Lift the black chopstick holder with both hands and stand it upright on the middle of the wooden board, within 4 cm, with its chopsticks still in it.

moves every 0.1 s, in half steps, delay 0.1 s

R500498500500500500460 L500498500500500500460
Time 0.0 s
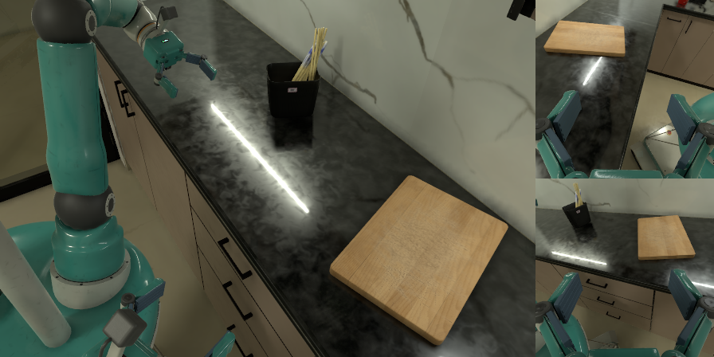C546 R482622311553530579581509442096e382584266 L465633446567538436433493426096e421584417

R505500509500498500460 L506502511500496500460
R513504519500496500460 L518506528501490503460
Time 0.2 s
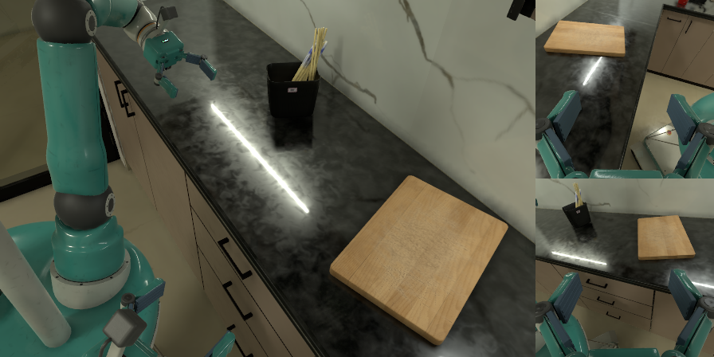C546 R482622312553530580582509443094e382584266 L465633447568538437434493425093e421584417

R522508534501494498460 L532514550502484505460
R530510545501492498460 L541518565503480508460
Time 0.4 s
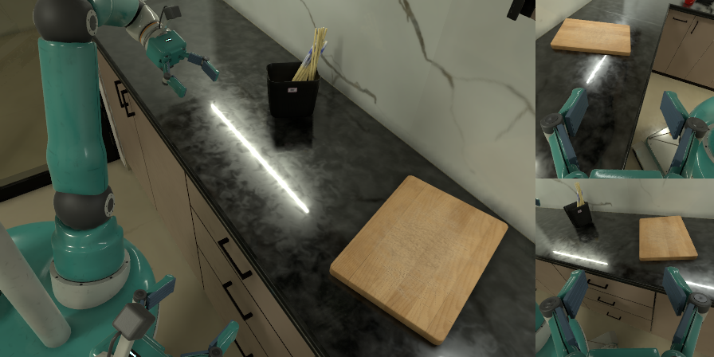C546 R484623315551529581583509445073e386584265 L468635452570540441438492422070e421585420

R535512553499490497463 L546522576503476508466
R535514558500490496500 L552524583503474508500
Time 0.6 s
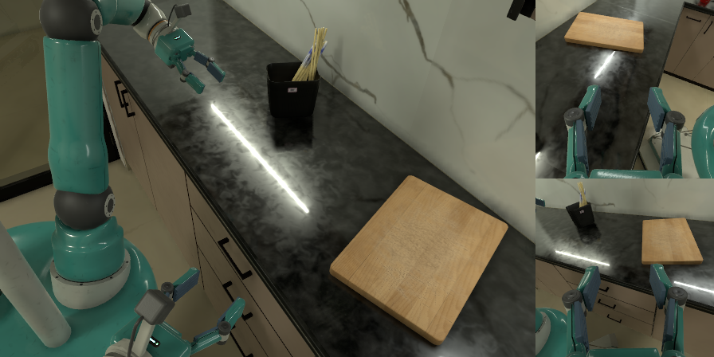C546 R489625323547529583585508449037e392584265 L475638462574543449447491415036e422586424

R536514561502490496500 L553524586503472508500
R538514561501488498500 L553524586503470508500
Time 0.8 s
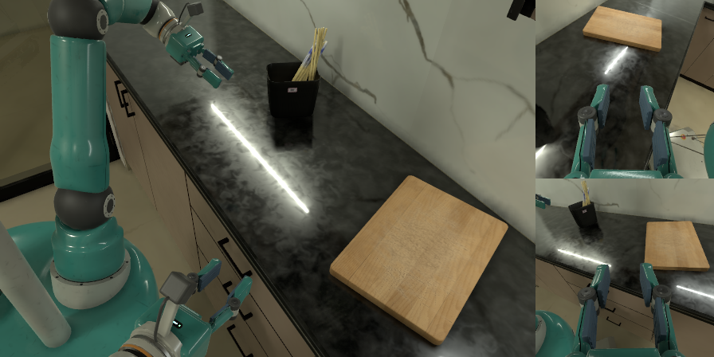C546 R492627328545528585587507451036e400584266 L479640469577546455454490412036e423589428

R539514560501490498500 L555524587504470506500
R537516559502490496500 L554526589504470506500
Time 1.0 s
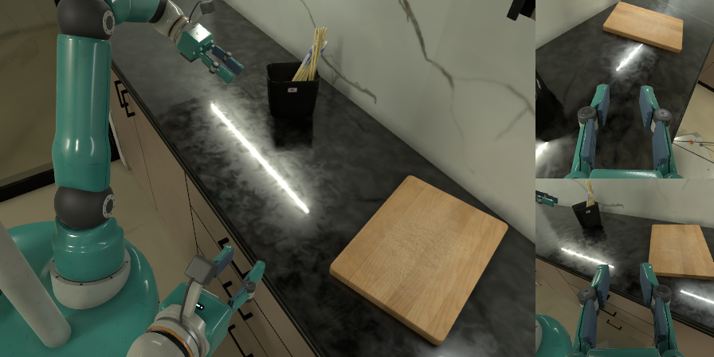C546 R496629334542528586589507455036e407584267 L485643478580548464464490407036e424591433

R536516561502490496500 L552526588503470508500
R535516562502490496500 L552526588505470509500
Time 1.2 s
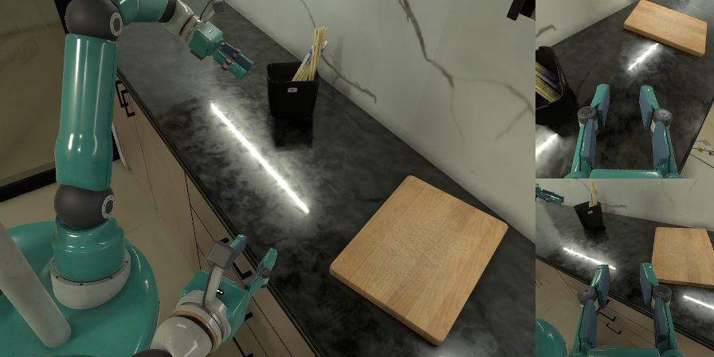C546 R500631341539527588591506458036e415585270 L490646487582551472474490404036e426594437

R535516562500492496500 L553526586506470507500
R537516563503492495500 L552526588504468506500
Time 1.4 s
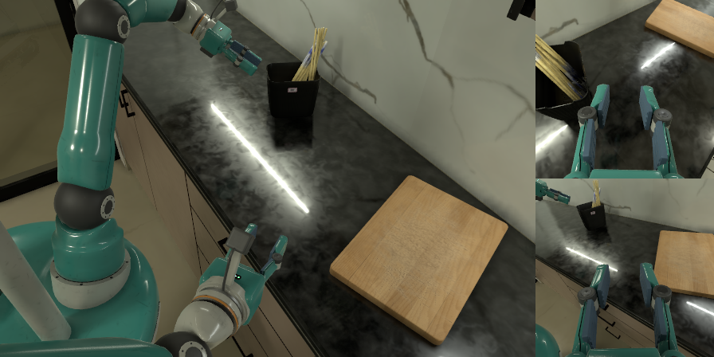C546 R505633349535526590593504462036e422586273 L498650499583554484487491401036e428598441

R537516563503490495500 L552526588504468506500
R537518563502490496500 L552526588506468507500
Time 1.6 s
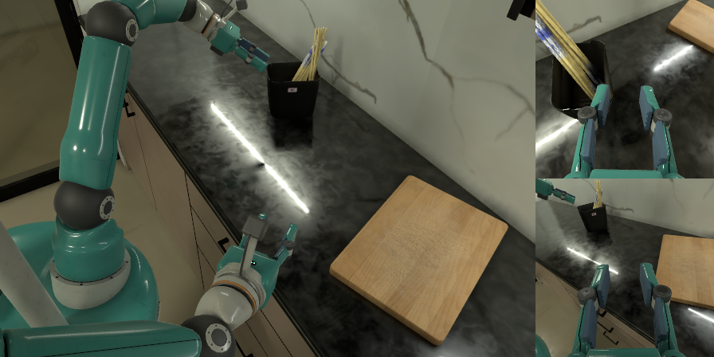C546 R508635354533525591594503465036e429589277 L502652506583556491495492400036e431601445

R533516557502492496500 L547524579505472504500
R528512550503494495500 L539520569505474504500
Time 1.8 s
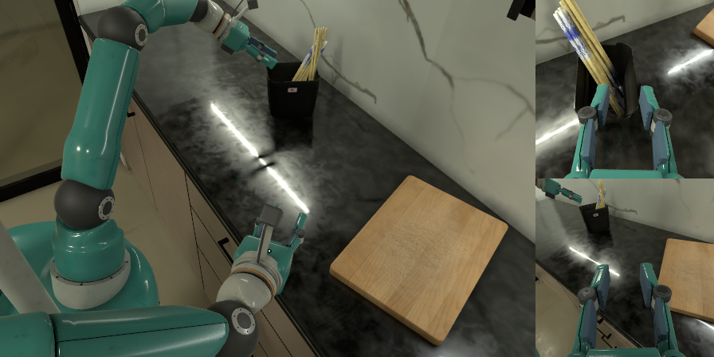C546 R512637361530524592595502468036e435591281 L507655514582557501506493400036e434606448

R520508538 L529516553504480502500
R512506526501498498500 L521508536504486502500
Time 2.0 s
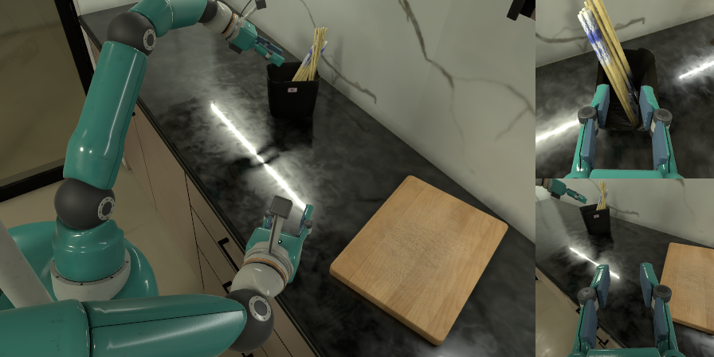C546 R514638365529523593595501470036e439593283 L511657520581558507513494401036e436609451

R507502514501498498500 L512504521502490501500
R502500505
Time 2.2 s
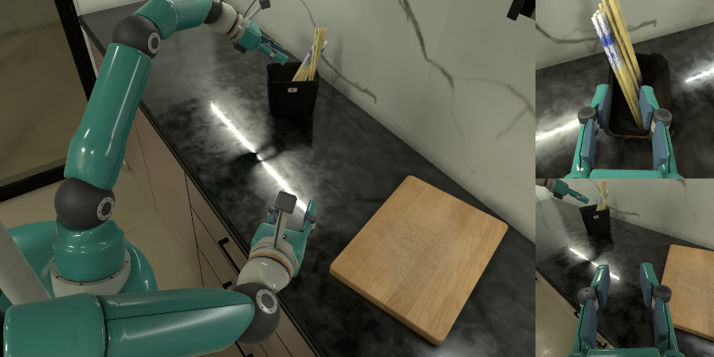C546 R515639367529523593596500471036e440594285 L512658523580559511517495402036e437610451

hold
hold
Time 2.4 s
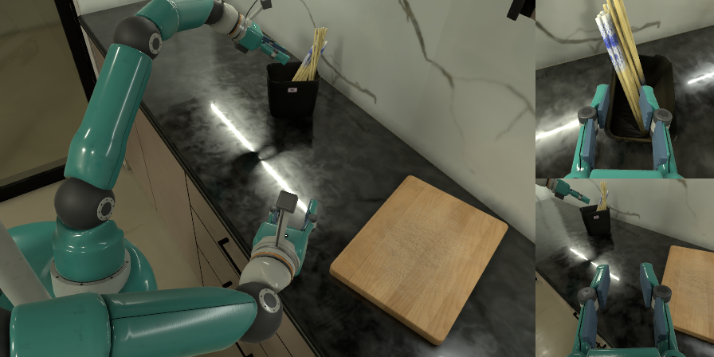C546 R515639367529523593596500471036e440594285 L512658523580559511517495402036e437610451

hold
hold
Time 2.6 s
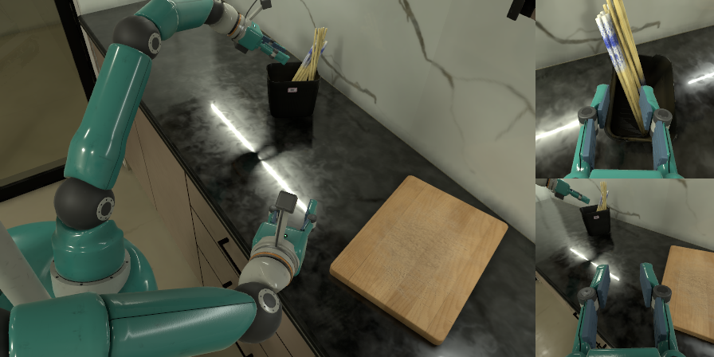C546 R515639367529523593596500471036e440594285 L512658523580559511517495402036e437610451

hold
R498494499 L497496501
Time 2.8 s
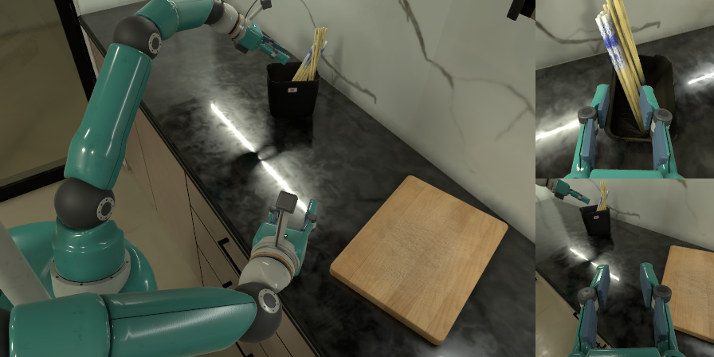C546 R515639367529523593596500470036e440594285 L512658523580558511517495402036e437610451

hold
hold
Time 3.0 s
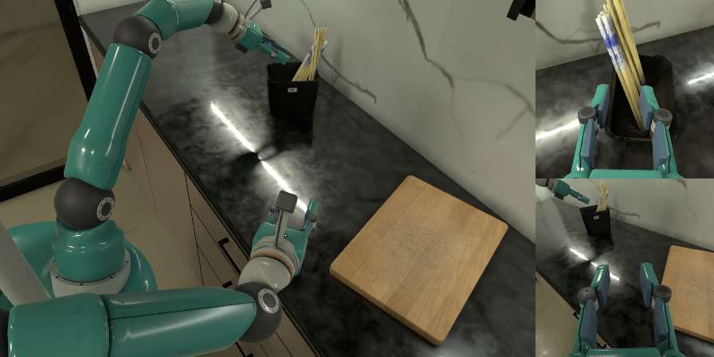C546 R515638367529523593596500470036e440594285 L512658523580558511517495402036e437610451

L500496500
hold
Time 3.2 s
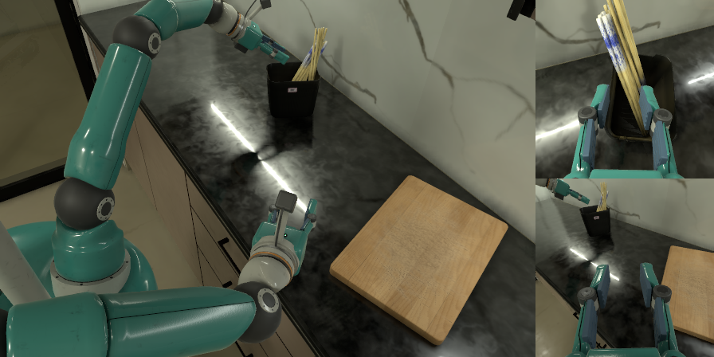C546 R515638367529523593596500470036e440594285 L512657523580558511518495402036e437610451

L499500502
L498508514502504501500
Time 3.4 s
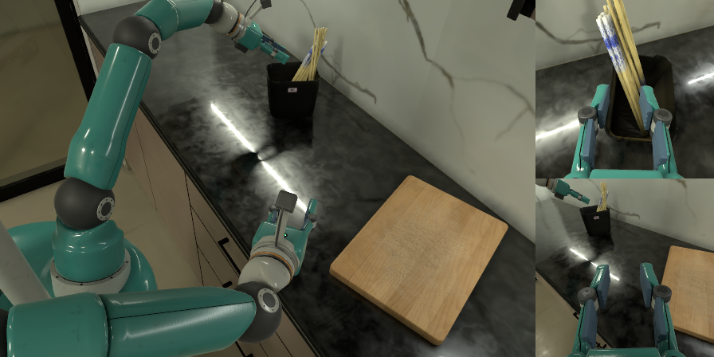C546 R515638367529523593596500470036e440594285 L512658523580558511517495402036e437610451

L499520526502506501500
L507538528500508500500
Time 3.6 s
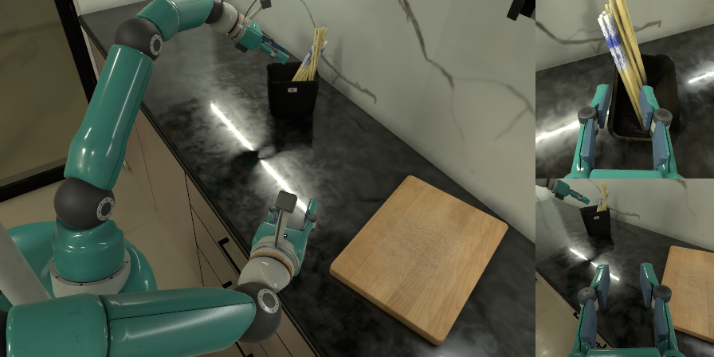C546 R515638367529523593596500470036e440594285 L512659525580559510515496401036e438614454

L517550521500508500500
L524548511500506500500
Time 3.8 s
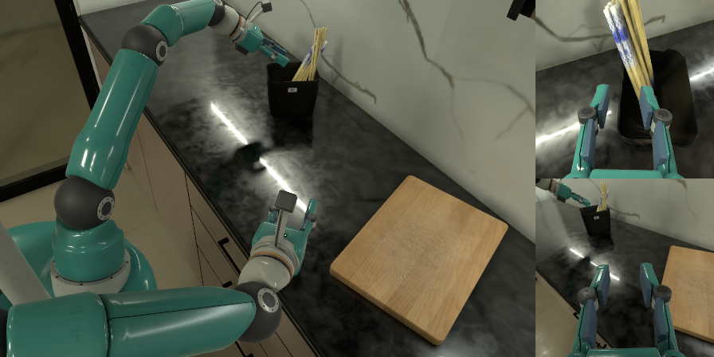C546 R515638367529523593596500470036e440594285 L514667528580559507512496401036e440620458

L524540505
L519530502
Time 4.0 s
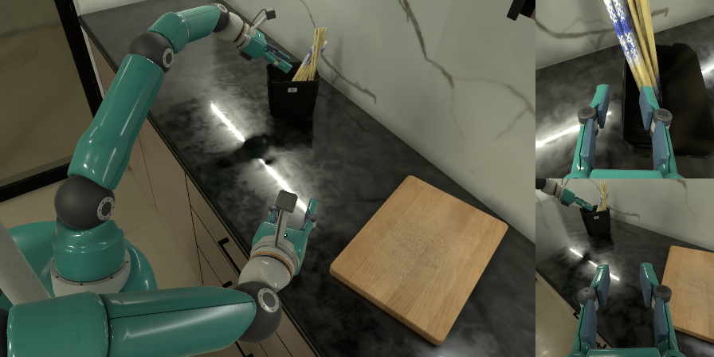C546 R515638367529523593596500470036e440594285 L516670528581559506511496401036e441624460

L513520501
hold
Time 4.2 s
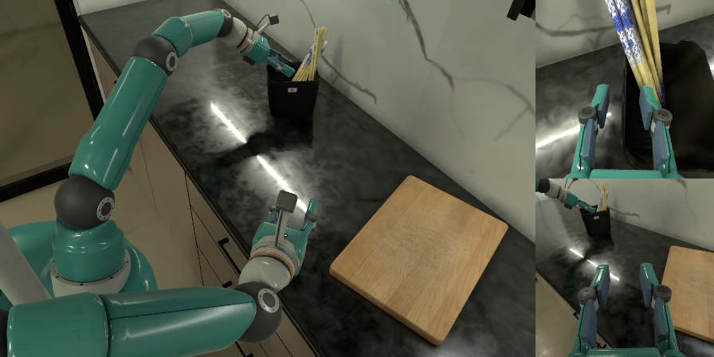C546 R515638367529523593596500470036e440594285 L518672529581559506511496401036e442626460

L500500500
hold
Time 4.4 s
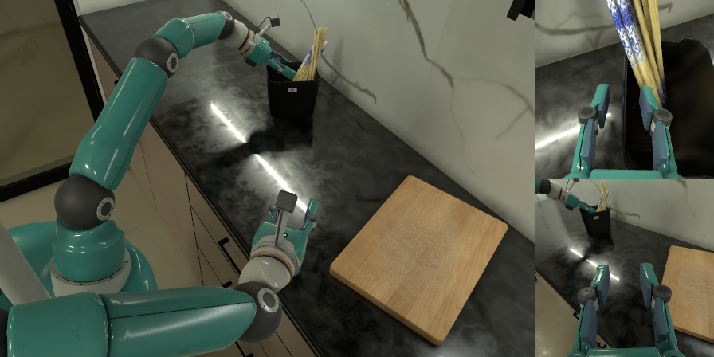C546 R515638367529523593596500470036e440594285 L518673529581559506511496401036e442626460

hold
L500498500500500500464
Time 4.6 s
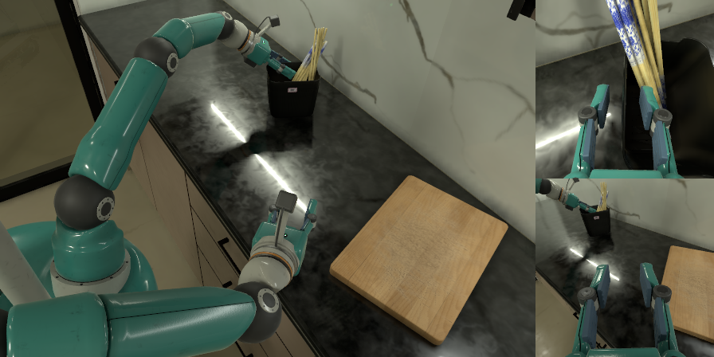C546 R515638367529523593596500470036e440594285 L518673529581559506511496401036e442626460

hold
hold
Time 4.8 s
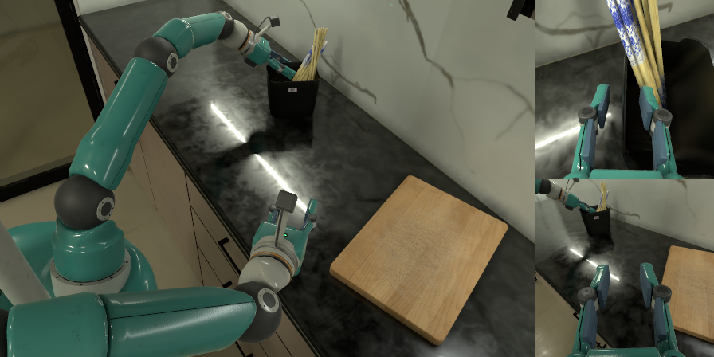C546 R515638367529523593596500470036e440594285 L518673528581559506511496401029e442626460

hold
hold
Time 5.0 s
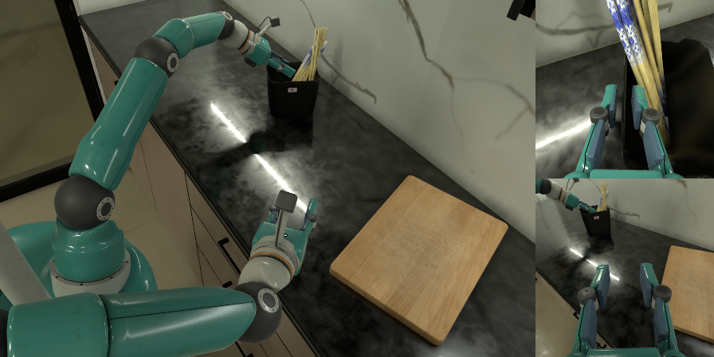C546 R515638367529523593596500470036e440594285 L518673529581559506511496401003e442626460

hold
hold
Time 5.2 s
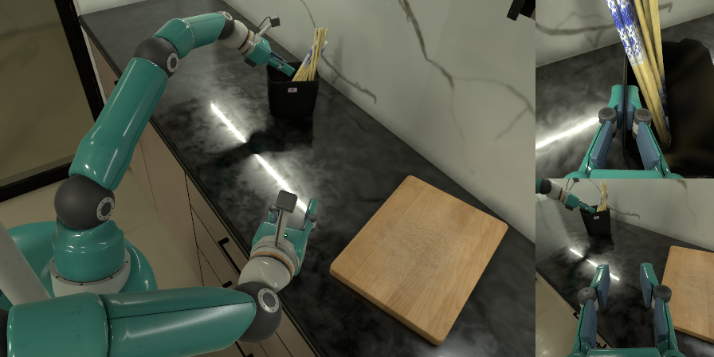C546 R515638367529523593596500470036e440594285 L518673529581559506511496401003e442626460

hold
L499496497
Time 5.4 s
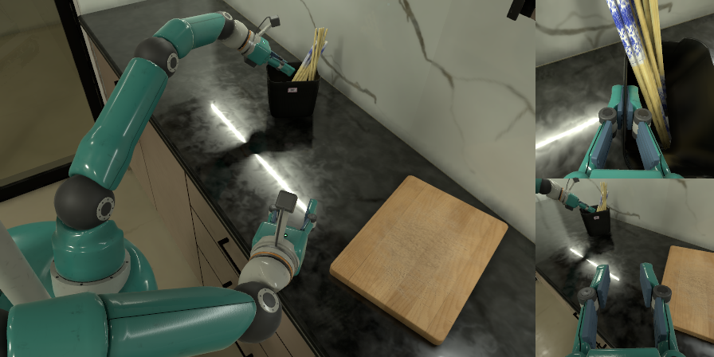C546 R515638367529523593596500470036e440594285 L518673529581559506511496401002e442626460

L500498487500502500500
L504500473500506500500
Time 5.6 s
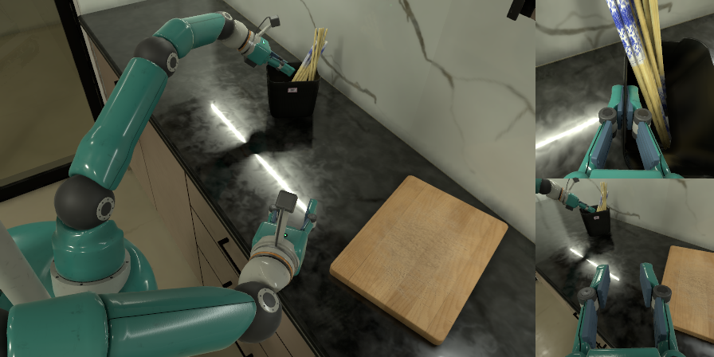C546 R515638367529523593596500470036e440594285 L518673527581559506510496401002e442625459

L506500454500510500500
L509500438500512500500
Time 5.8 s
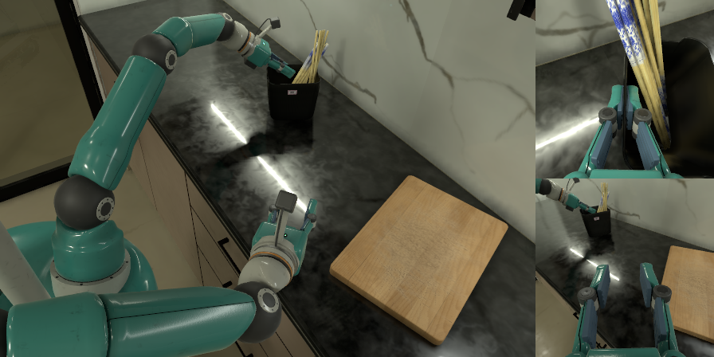C546 R515638367529523593596500470036e440594285 L519673523581559504507496400002e442622458

L510500425500514500500
L511500419500514500500
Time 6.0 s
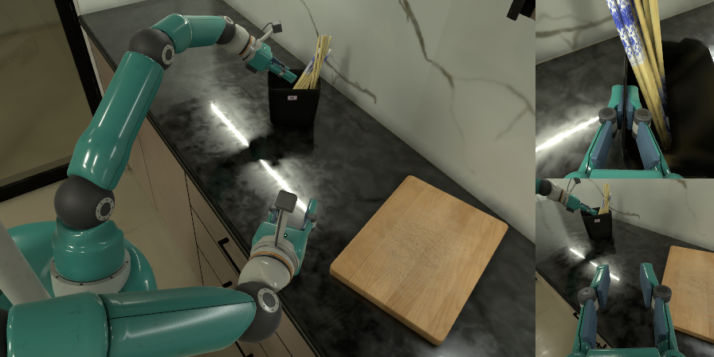C546 R515638367529523593596500471036e440594285 L520673515581559500502497400002e442617455

R500498500 L512500417498514499500
L512500417497514501500
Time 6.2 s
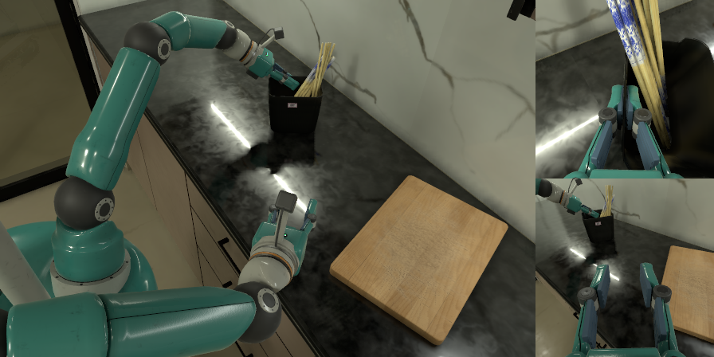C546 R515638367529523593596500471036e440594285 L521673507581559496498497400002e441612451

L510500416497514501500
L510500416500512500500
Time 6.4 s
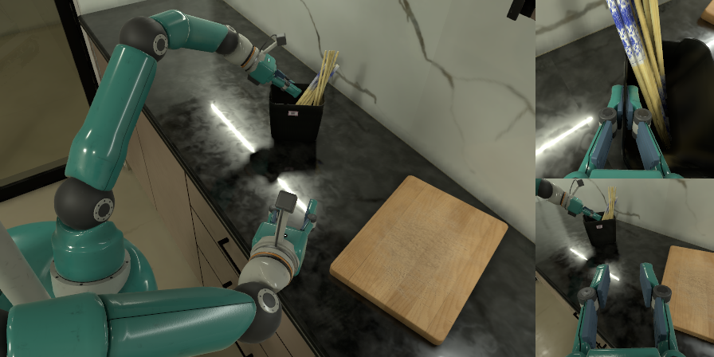C546 R515638367529523593596500471036e440594285 L522673498581559492493496400002e441608448

L510500416500512500500
L510500416497512501500
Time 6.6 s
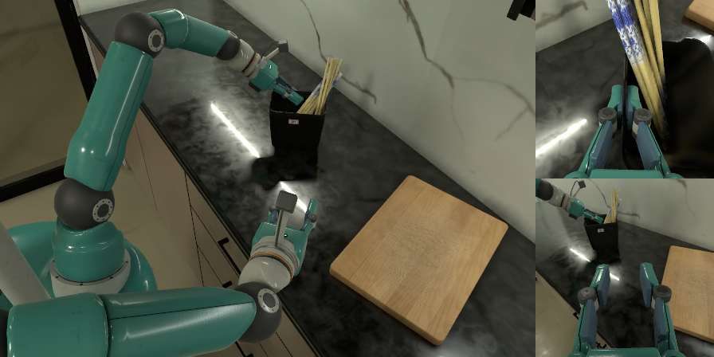C546 R515638367529523593596500471036e440594285 L523673489580559489489497401002e440604444

L510500416497512501500
L510500416500512500500
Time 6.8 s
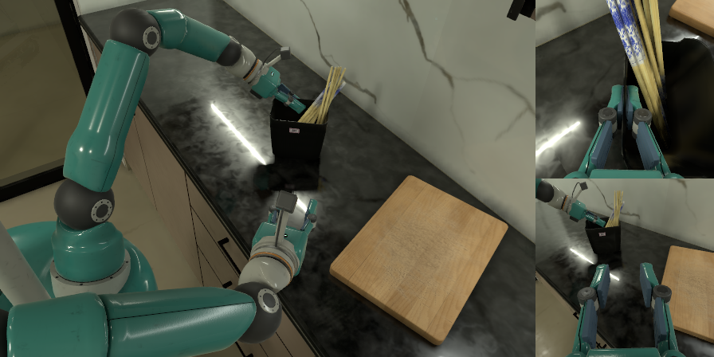C546 R515638367529523593596500470036e440594285 L524673480580559485484496401002e439601441

L510500416500510500500
L510500416500508500500
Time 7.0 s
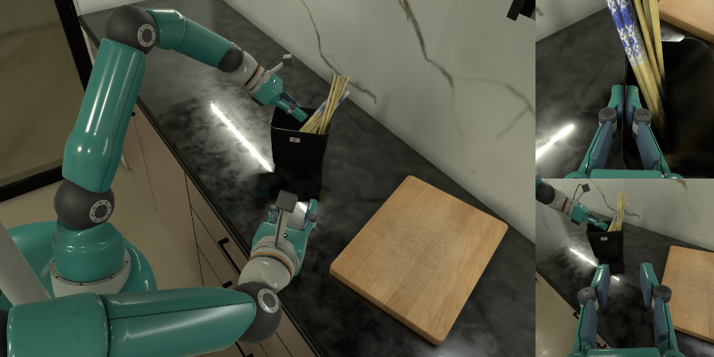C546 R515638367529523593596500470036e440594285 L525673471579559482481497402002e439598438

L508500416499508502500
R499500502 L507500417499508502500
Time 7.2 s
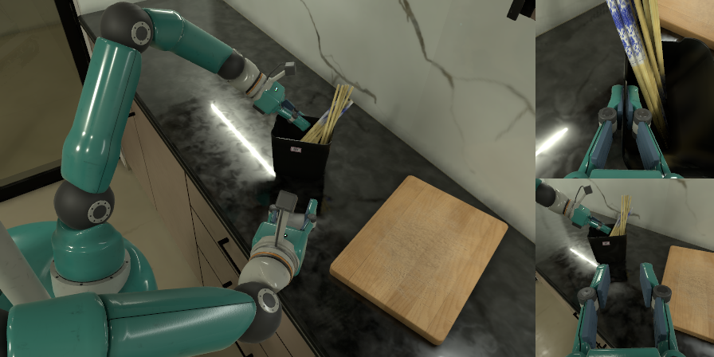C546 R515638367529523593596500470036e440594285 L526673462578559480478496402002e438596435

R501512507 L507500417500508500500
R504526515 L507500417500508500500
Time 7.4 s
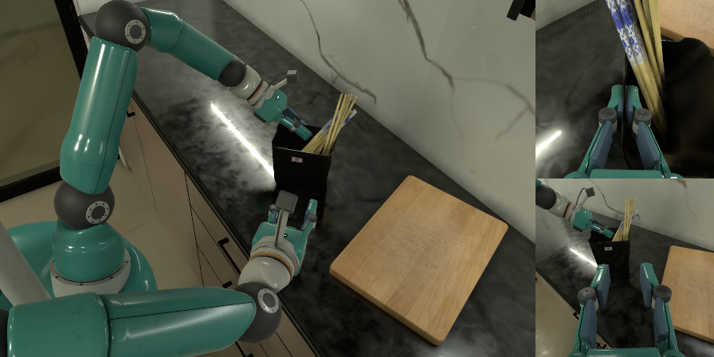C546 R515640368529523593596500471036e441594285 L527673453578559478476497403002e437594432

R509542524 L509500418
R510554531497500501500 L509500418499504502500
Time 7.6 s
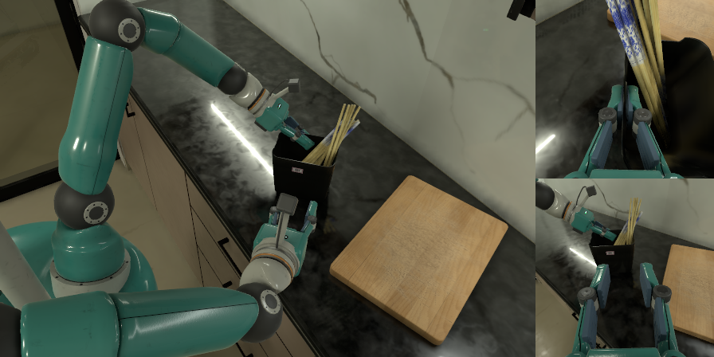C546 R516644370529523593596500471036e444596287 L528673444578559477474497404002e436592429

R511566538 L510500416499506502500
R512570541 L507500417
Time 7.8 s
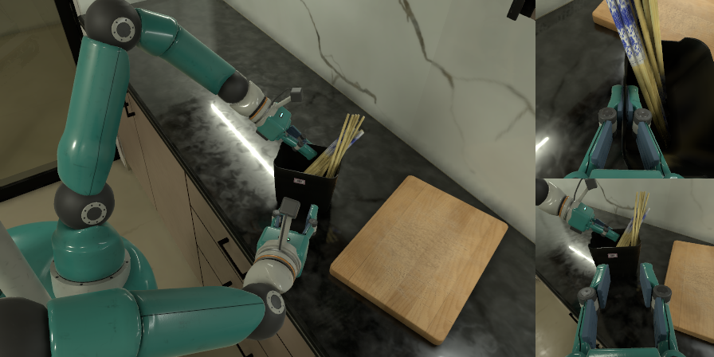C546 R517651374528524593596500471036e448599290 L529673436577559475472496404002e435590427

R511566538 L507500426500504500500
R510554531498502499500 L505500436
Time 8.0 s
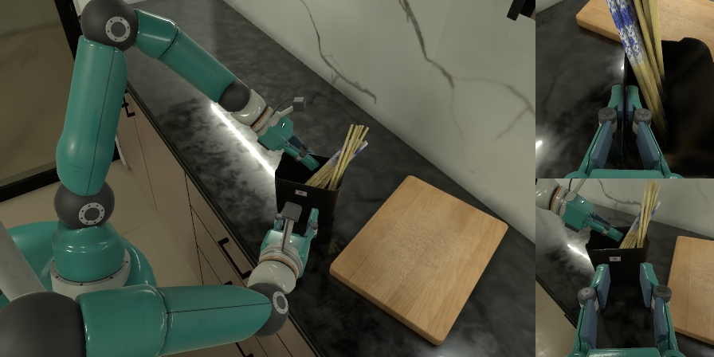C546 R519659378528524593596500471036e452603293 L529673427577559475471496404002e435589425

R505538522 L505500452
R502524514 L503500469
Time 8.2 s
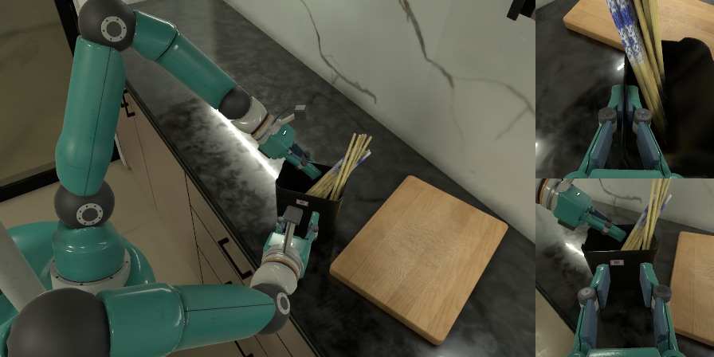C546 R519663381529525592595500470036e454605296 L530673422577559474471496404002e435589424

R501510507 L503500484
hold
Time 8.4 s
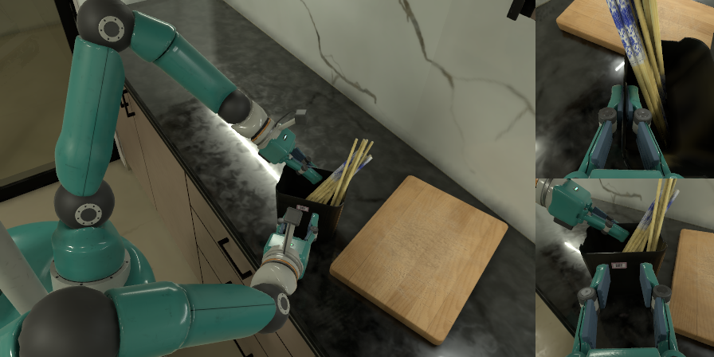C546 R520665382529525592595500470036e455606296 L530673420577559474471496405002e435589424

hold
R500498500
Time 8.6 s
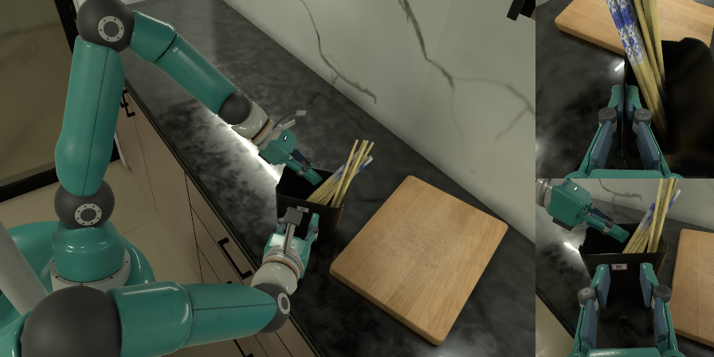C546 R520665382529525592595500470036e455606297 L530673420577559474470496405002e435589424

R504504511
R507512523502498501500
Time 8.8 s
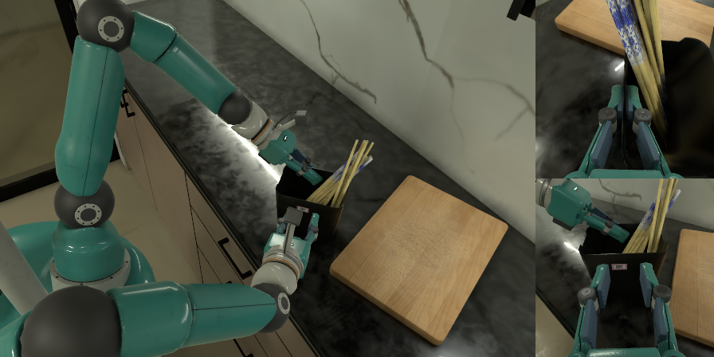C546 R520665382529525592595500470036e456606297 L530673420577559474470496405002e435589424

R509522533
R511528538
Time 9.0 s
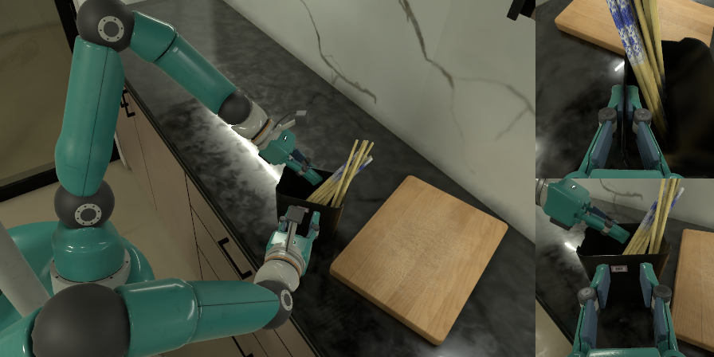C546 R521669387528524593596500471036e458609300 L530673420577559474470496405002e435589424

R512528536
R510524531
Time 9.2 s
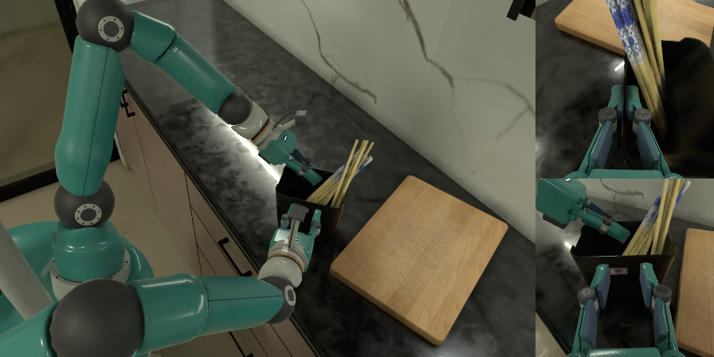C546 R522671390528524593596500471036e460612303 L530673420577559474470496405002e435589424

R507518523
R504514515
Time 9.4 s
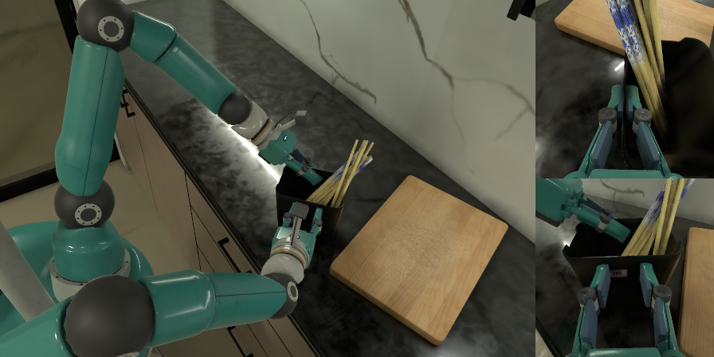C546 R523673392528524593596500471036e461614305 L530673420577559475471497404002e435589424

R502512514
R501510512
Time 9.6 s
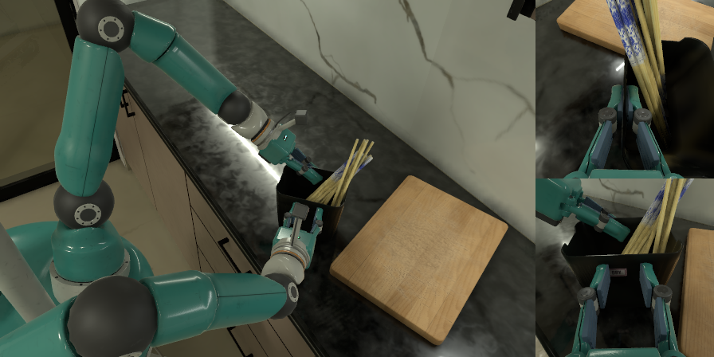C546 R523673392528523593596500471036e461615305 L530673420577559475471497404002e435589424

hold
hold
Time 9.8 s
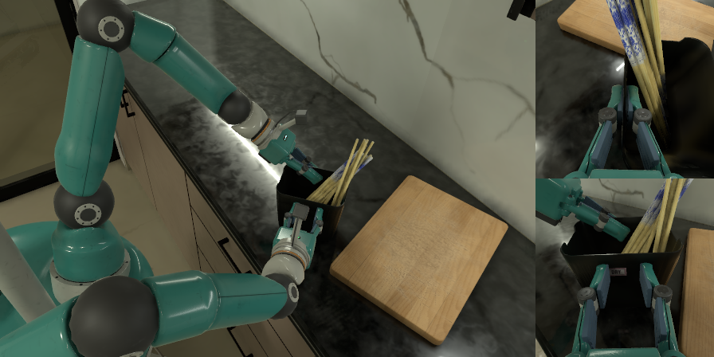C546 R523673392528523593596500471036e461615305 L530673420577559475471497404002e435589424

R500492509 L500488496
R498478508 L500478496
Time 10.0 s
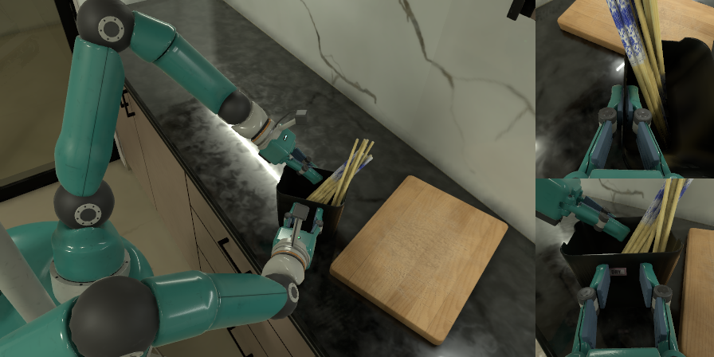C546 R524673393528523593596500471036e461615305 L530673421577559475472497404002e434589424

R499464506 L500464496
R499456506 L499456493498504499500
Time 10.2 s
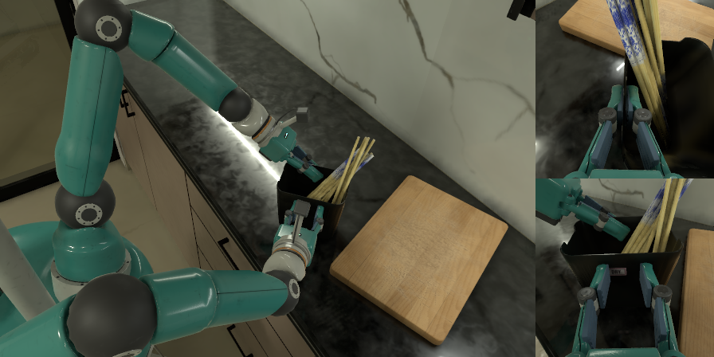C546 R524670393528524593596501471036e460613305 L530670421577559475472497404002e432588423

R505452504500502500500 L506450492
R513450501500504500500 L516450490498506499500
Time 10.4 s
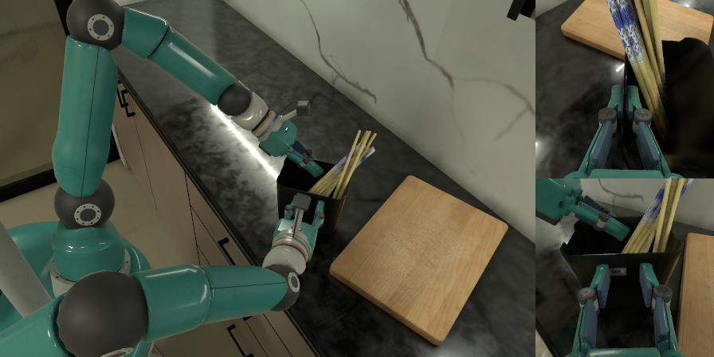C546 R524665392529524593595501470036e458611304 L531665420576559475471496404002e430587422

R528454495500506500500 L537452482498510499500
R547460489500510500500 L557460476498514499500
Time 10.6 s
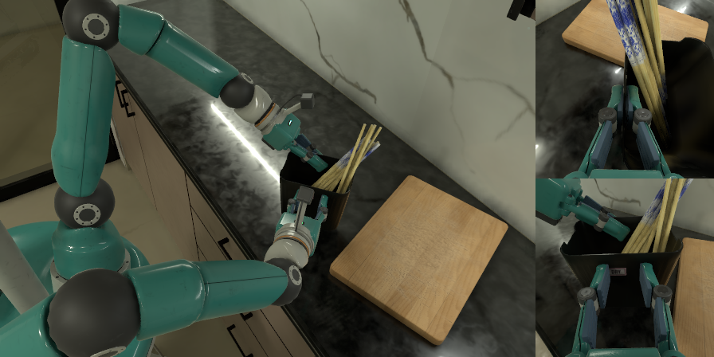C546 R526661391531524592595501468036e457609304 L534661419576559473469496405002e431587421

R565474483500514500500 L579472468498518499500
R575484480500518500500 L590482462499520497500
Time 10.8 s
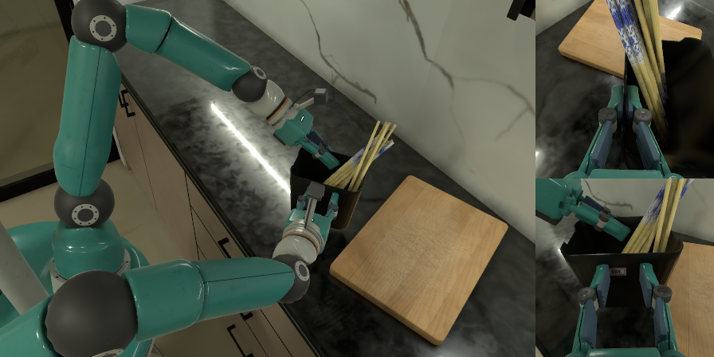C546 R533658389535524590593501463036e458610303 L542658417574560469464496407002e437589422

R579490477500518500500 L595488460499520497500
R578494479500518500500 L593492459498520499500
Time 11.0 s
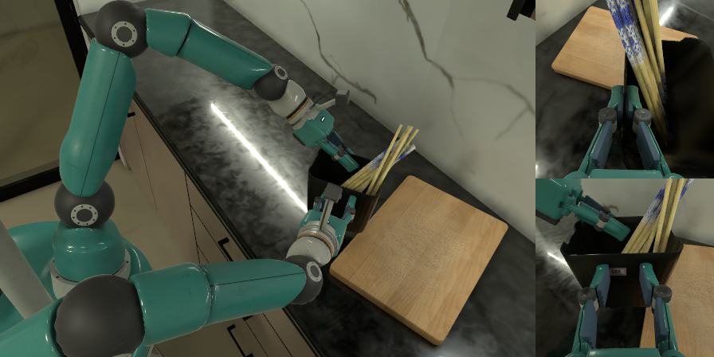C546 R541657386541524588590501457036e460613303 L552657413572560464457496410002e446592423

R577496480501518498500 L590492462498520499500
R572496482501518498500 L585494464499520497500
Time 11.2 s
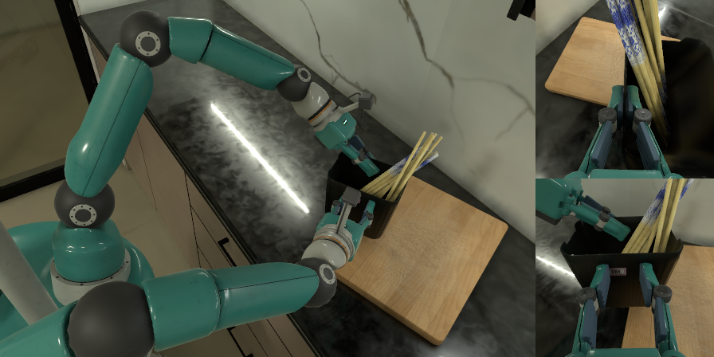C546 R549657384547524585587500452036e463616303 L562657410569560459452496413002e455597423

R567498483500516500500 L578496465499518497500
R562498484500514500500 L570496466498516499500
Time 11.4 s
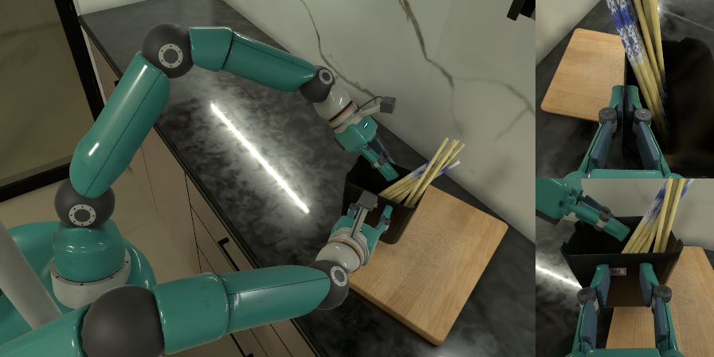C546 R557658381552524582584500446036e465620304 L570657407567559455446496416002e463602422

R557498486500514500500 L563498467498514499500
R552500488500512500500 L558500469498514499500
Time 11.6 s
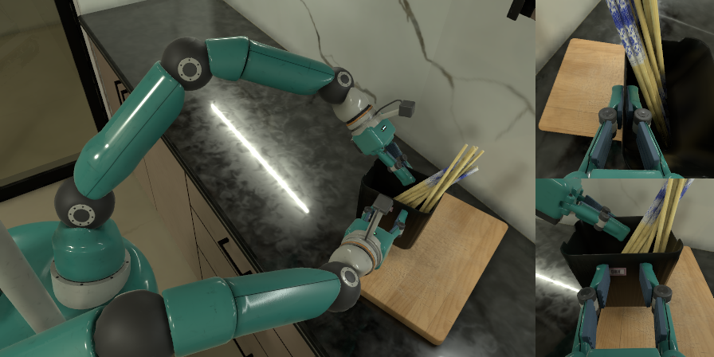C546 R563658379556524579582500442036e467623305 L578658404564560452443496418002e470608421

R547504489500512500500 L552502473498512499500
R542508491500510500500 L547506475499512497500
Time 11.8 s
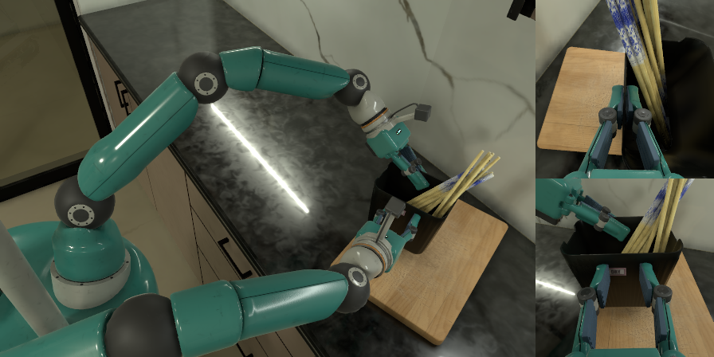C546 R568658378559524577579500439036e469627306 L584658402562560449439496421002e477614419

R534514493500508500500 L536512479499510497500
R526518496500506500500 L526516481498508499500
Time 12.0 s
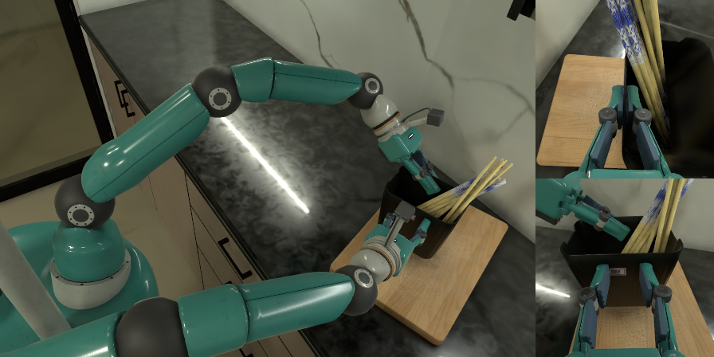C546 R572660377561524575578500437036e470631307 L588660400561559448437497422002e482620418

R515520500 L515518487498506499500
R507520503 L504518491
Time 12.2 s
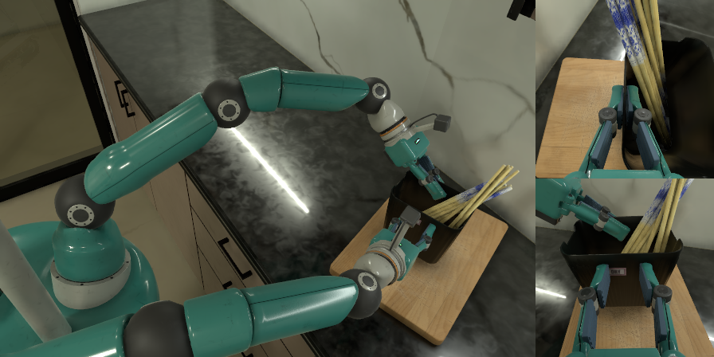C546 R573663376562524574577500436036e471634307 L590663399560559447436496423002e484624417

R502512505 L499510493
hold
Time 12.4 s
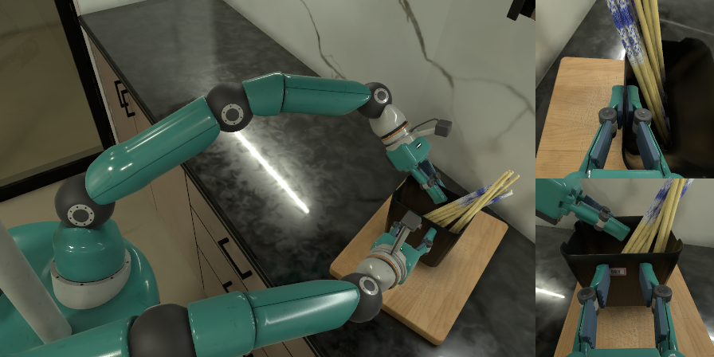C546 R574665376562524574577500436036e472635308 L591665399560559447436497423002e485625417

hold
R506504507 L503504495
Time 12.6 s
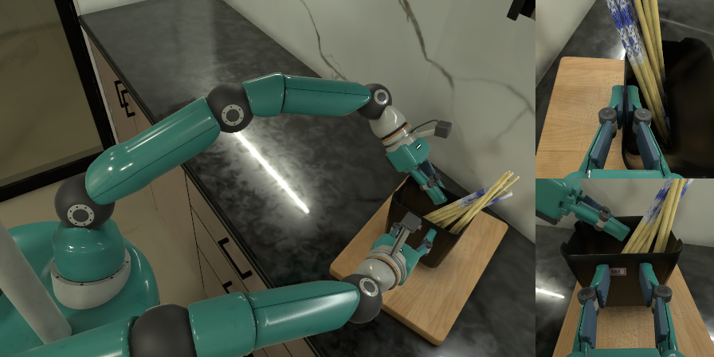C546 R574665376562524574577500436036e472635308 L591665399561559447436497423002e485625417

R512512508 L507510494
R509514504 L506514496
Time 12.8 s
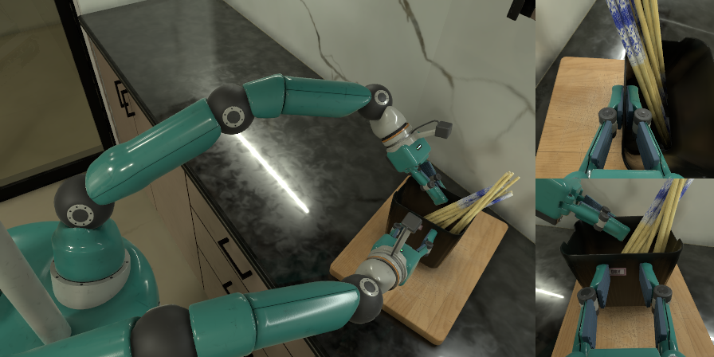C546 R575666376562524574577500436036e472638308 L592666399561559447436497423002e486628417

R503510503502502501500 L502508496
L497500497
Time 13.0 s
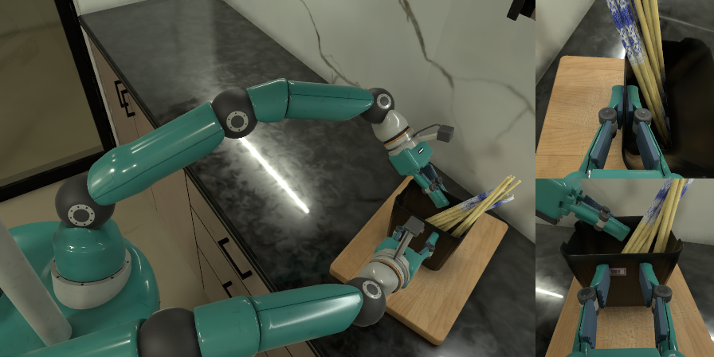C546 R576668376563524574576500435036e473639308 L593667399560559447436497423002e487629416

R497500505500500500500
R498498504
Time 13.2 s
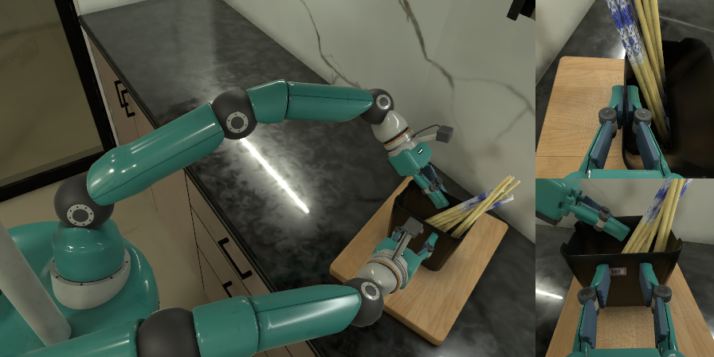C546 R576668376563524574576500435036e473639309 L593667399561559446436497424002e487629416

hold
hold
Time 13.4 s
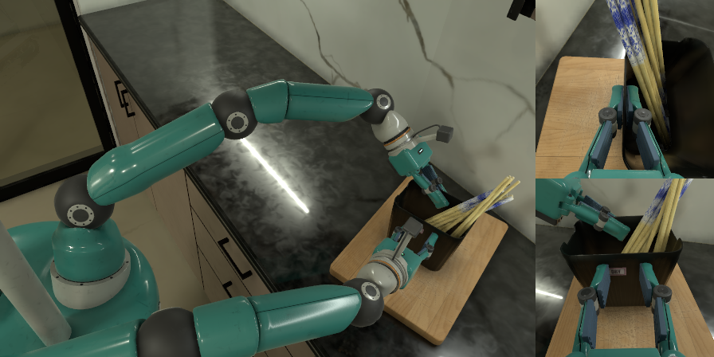C546 R576668376563524574576500435036e473639308 L593667399560559446435497424002e487629416

R495494497500500500520 L499498497499502502532
R487488490 L496496498
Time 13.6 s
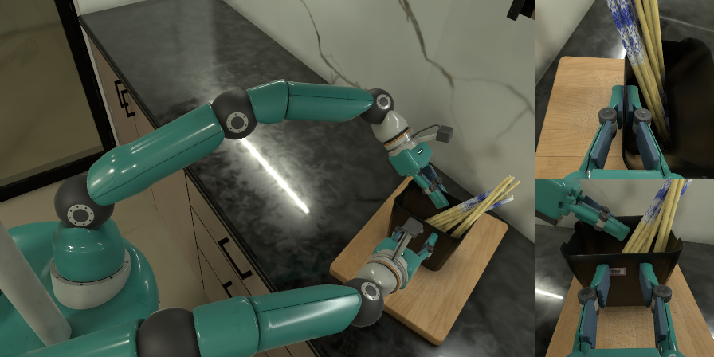C546 R575668376563524574576501435036e473638308 L593667399560559446435496424002e487630416

R478480477 L490488507
R468476465 L481476518
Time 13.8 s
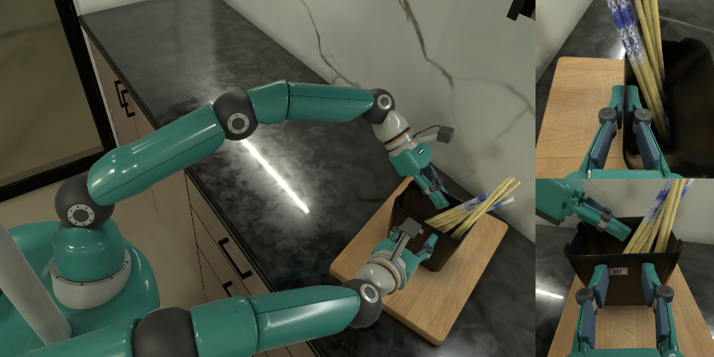C546 R573666374563524574576501435050e471634306 L592667399559559445435496424011e487629417

R459468455 L471458529
R454464451 L463450533
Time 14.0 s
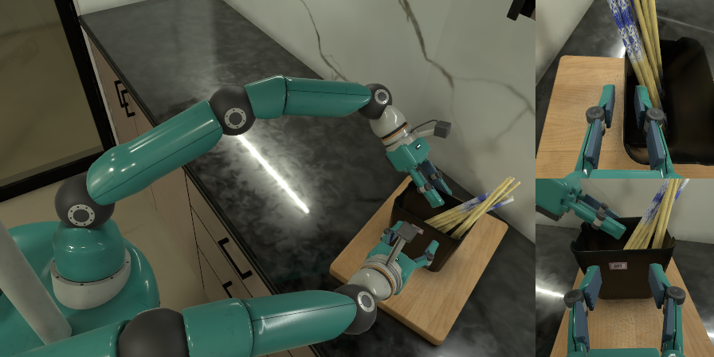C546 R569663369563524574576500435056e469626301 L589663402560559446435496424037e484625418

R455464449 L458442538
R458466452 L455440541
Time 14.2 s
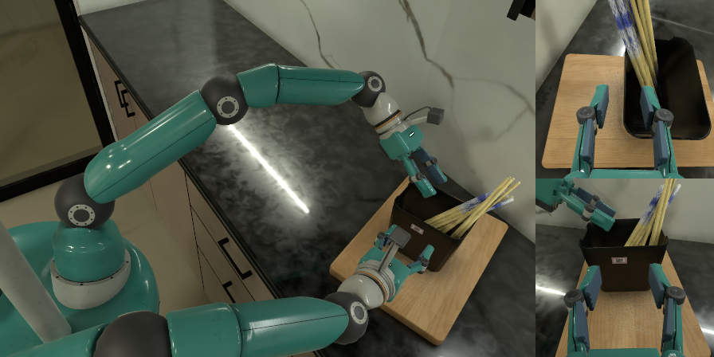C546 R565660363563523574576500435056e465619296 L585658405560559446435496424038e480620420

R463472461 L454440543
R471478471 L457444537
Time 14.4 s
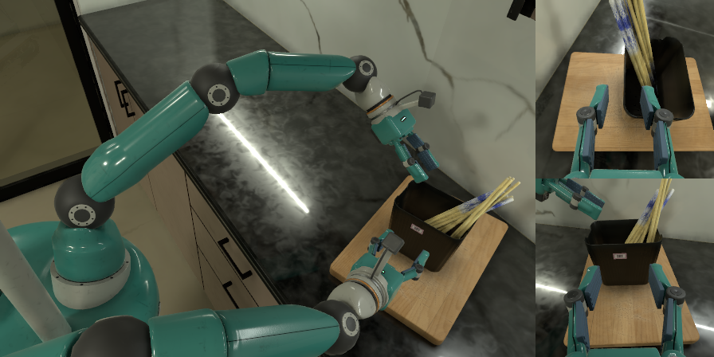C546 R561657359563524574576500435056e462614292 L580652410560559446435496424038e476616423

R483488484 L464454530
L474466523
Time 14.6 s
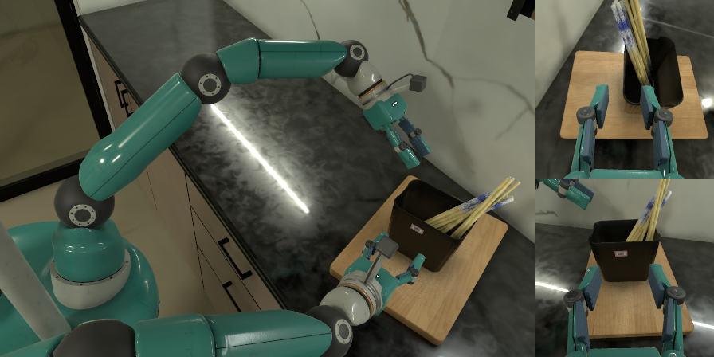C546 R559655357563524574576500435056e461612291 L576647413560559446435496424038e473613424

L487480514
hold
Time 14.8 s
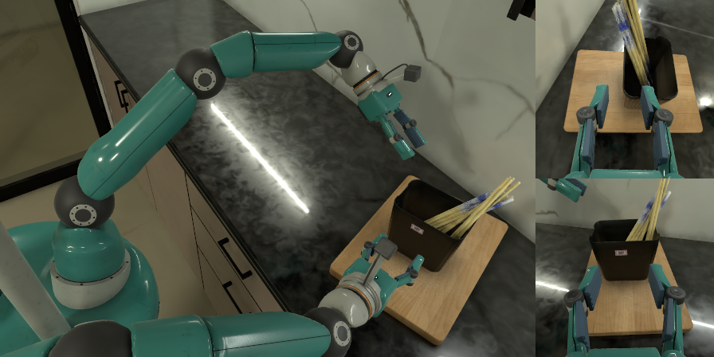C546 R559656357563524574576500435056e461612291 L575644415560559446435496424038e472612424

R500496500
hold
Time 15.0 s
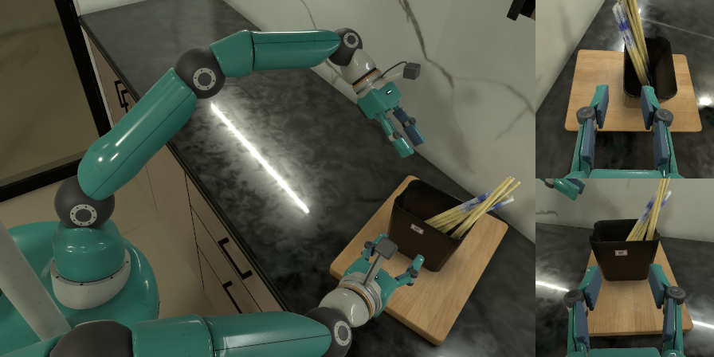C546 R559656357563524574576500435056e461612291 L575644415559559446435496424038e472612424

hold
hold
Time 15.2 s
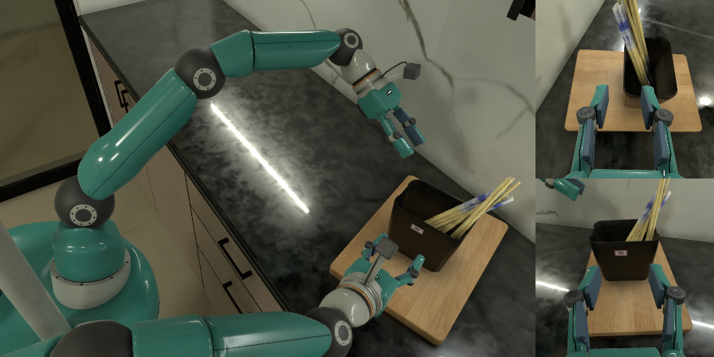C546 R559656357563524574576500435056e461612291 L575644415559559446435496424038e472612424

hold
hold
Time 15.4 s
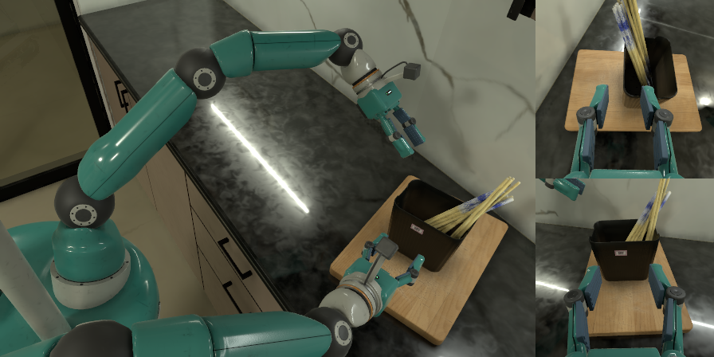C546 R559656357563524574576500435056e461612291 L575644415559559446435496424038e472612424

hold
hold
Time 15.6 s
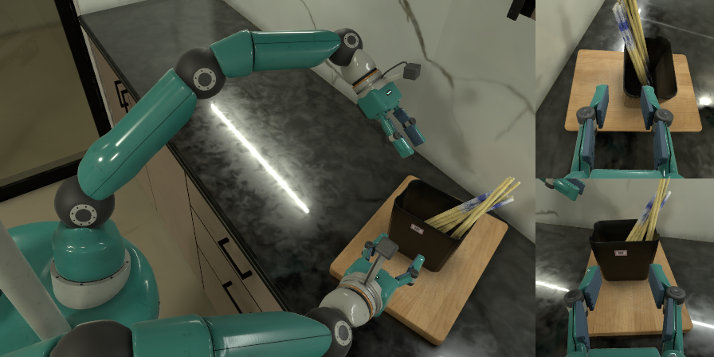C546 R559656357563524574576500435056e461612291 L575644415560559446435496424038e472612424

hold
hold
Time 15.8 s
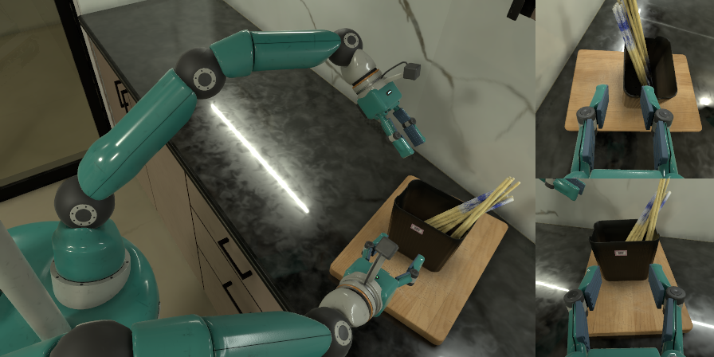C546 R559656357563524574576501435056e461612291 L575644415560559446435496424038e472612424

hold
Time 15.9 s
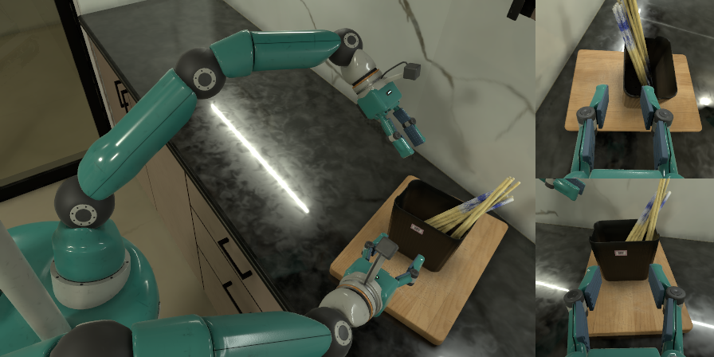C546 R559656357563524574576501435056e461612291 L575644415559559446435496424038e472612424

hold
hold
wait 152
done
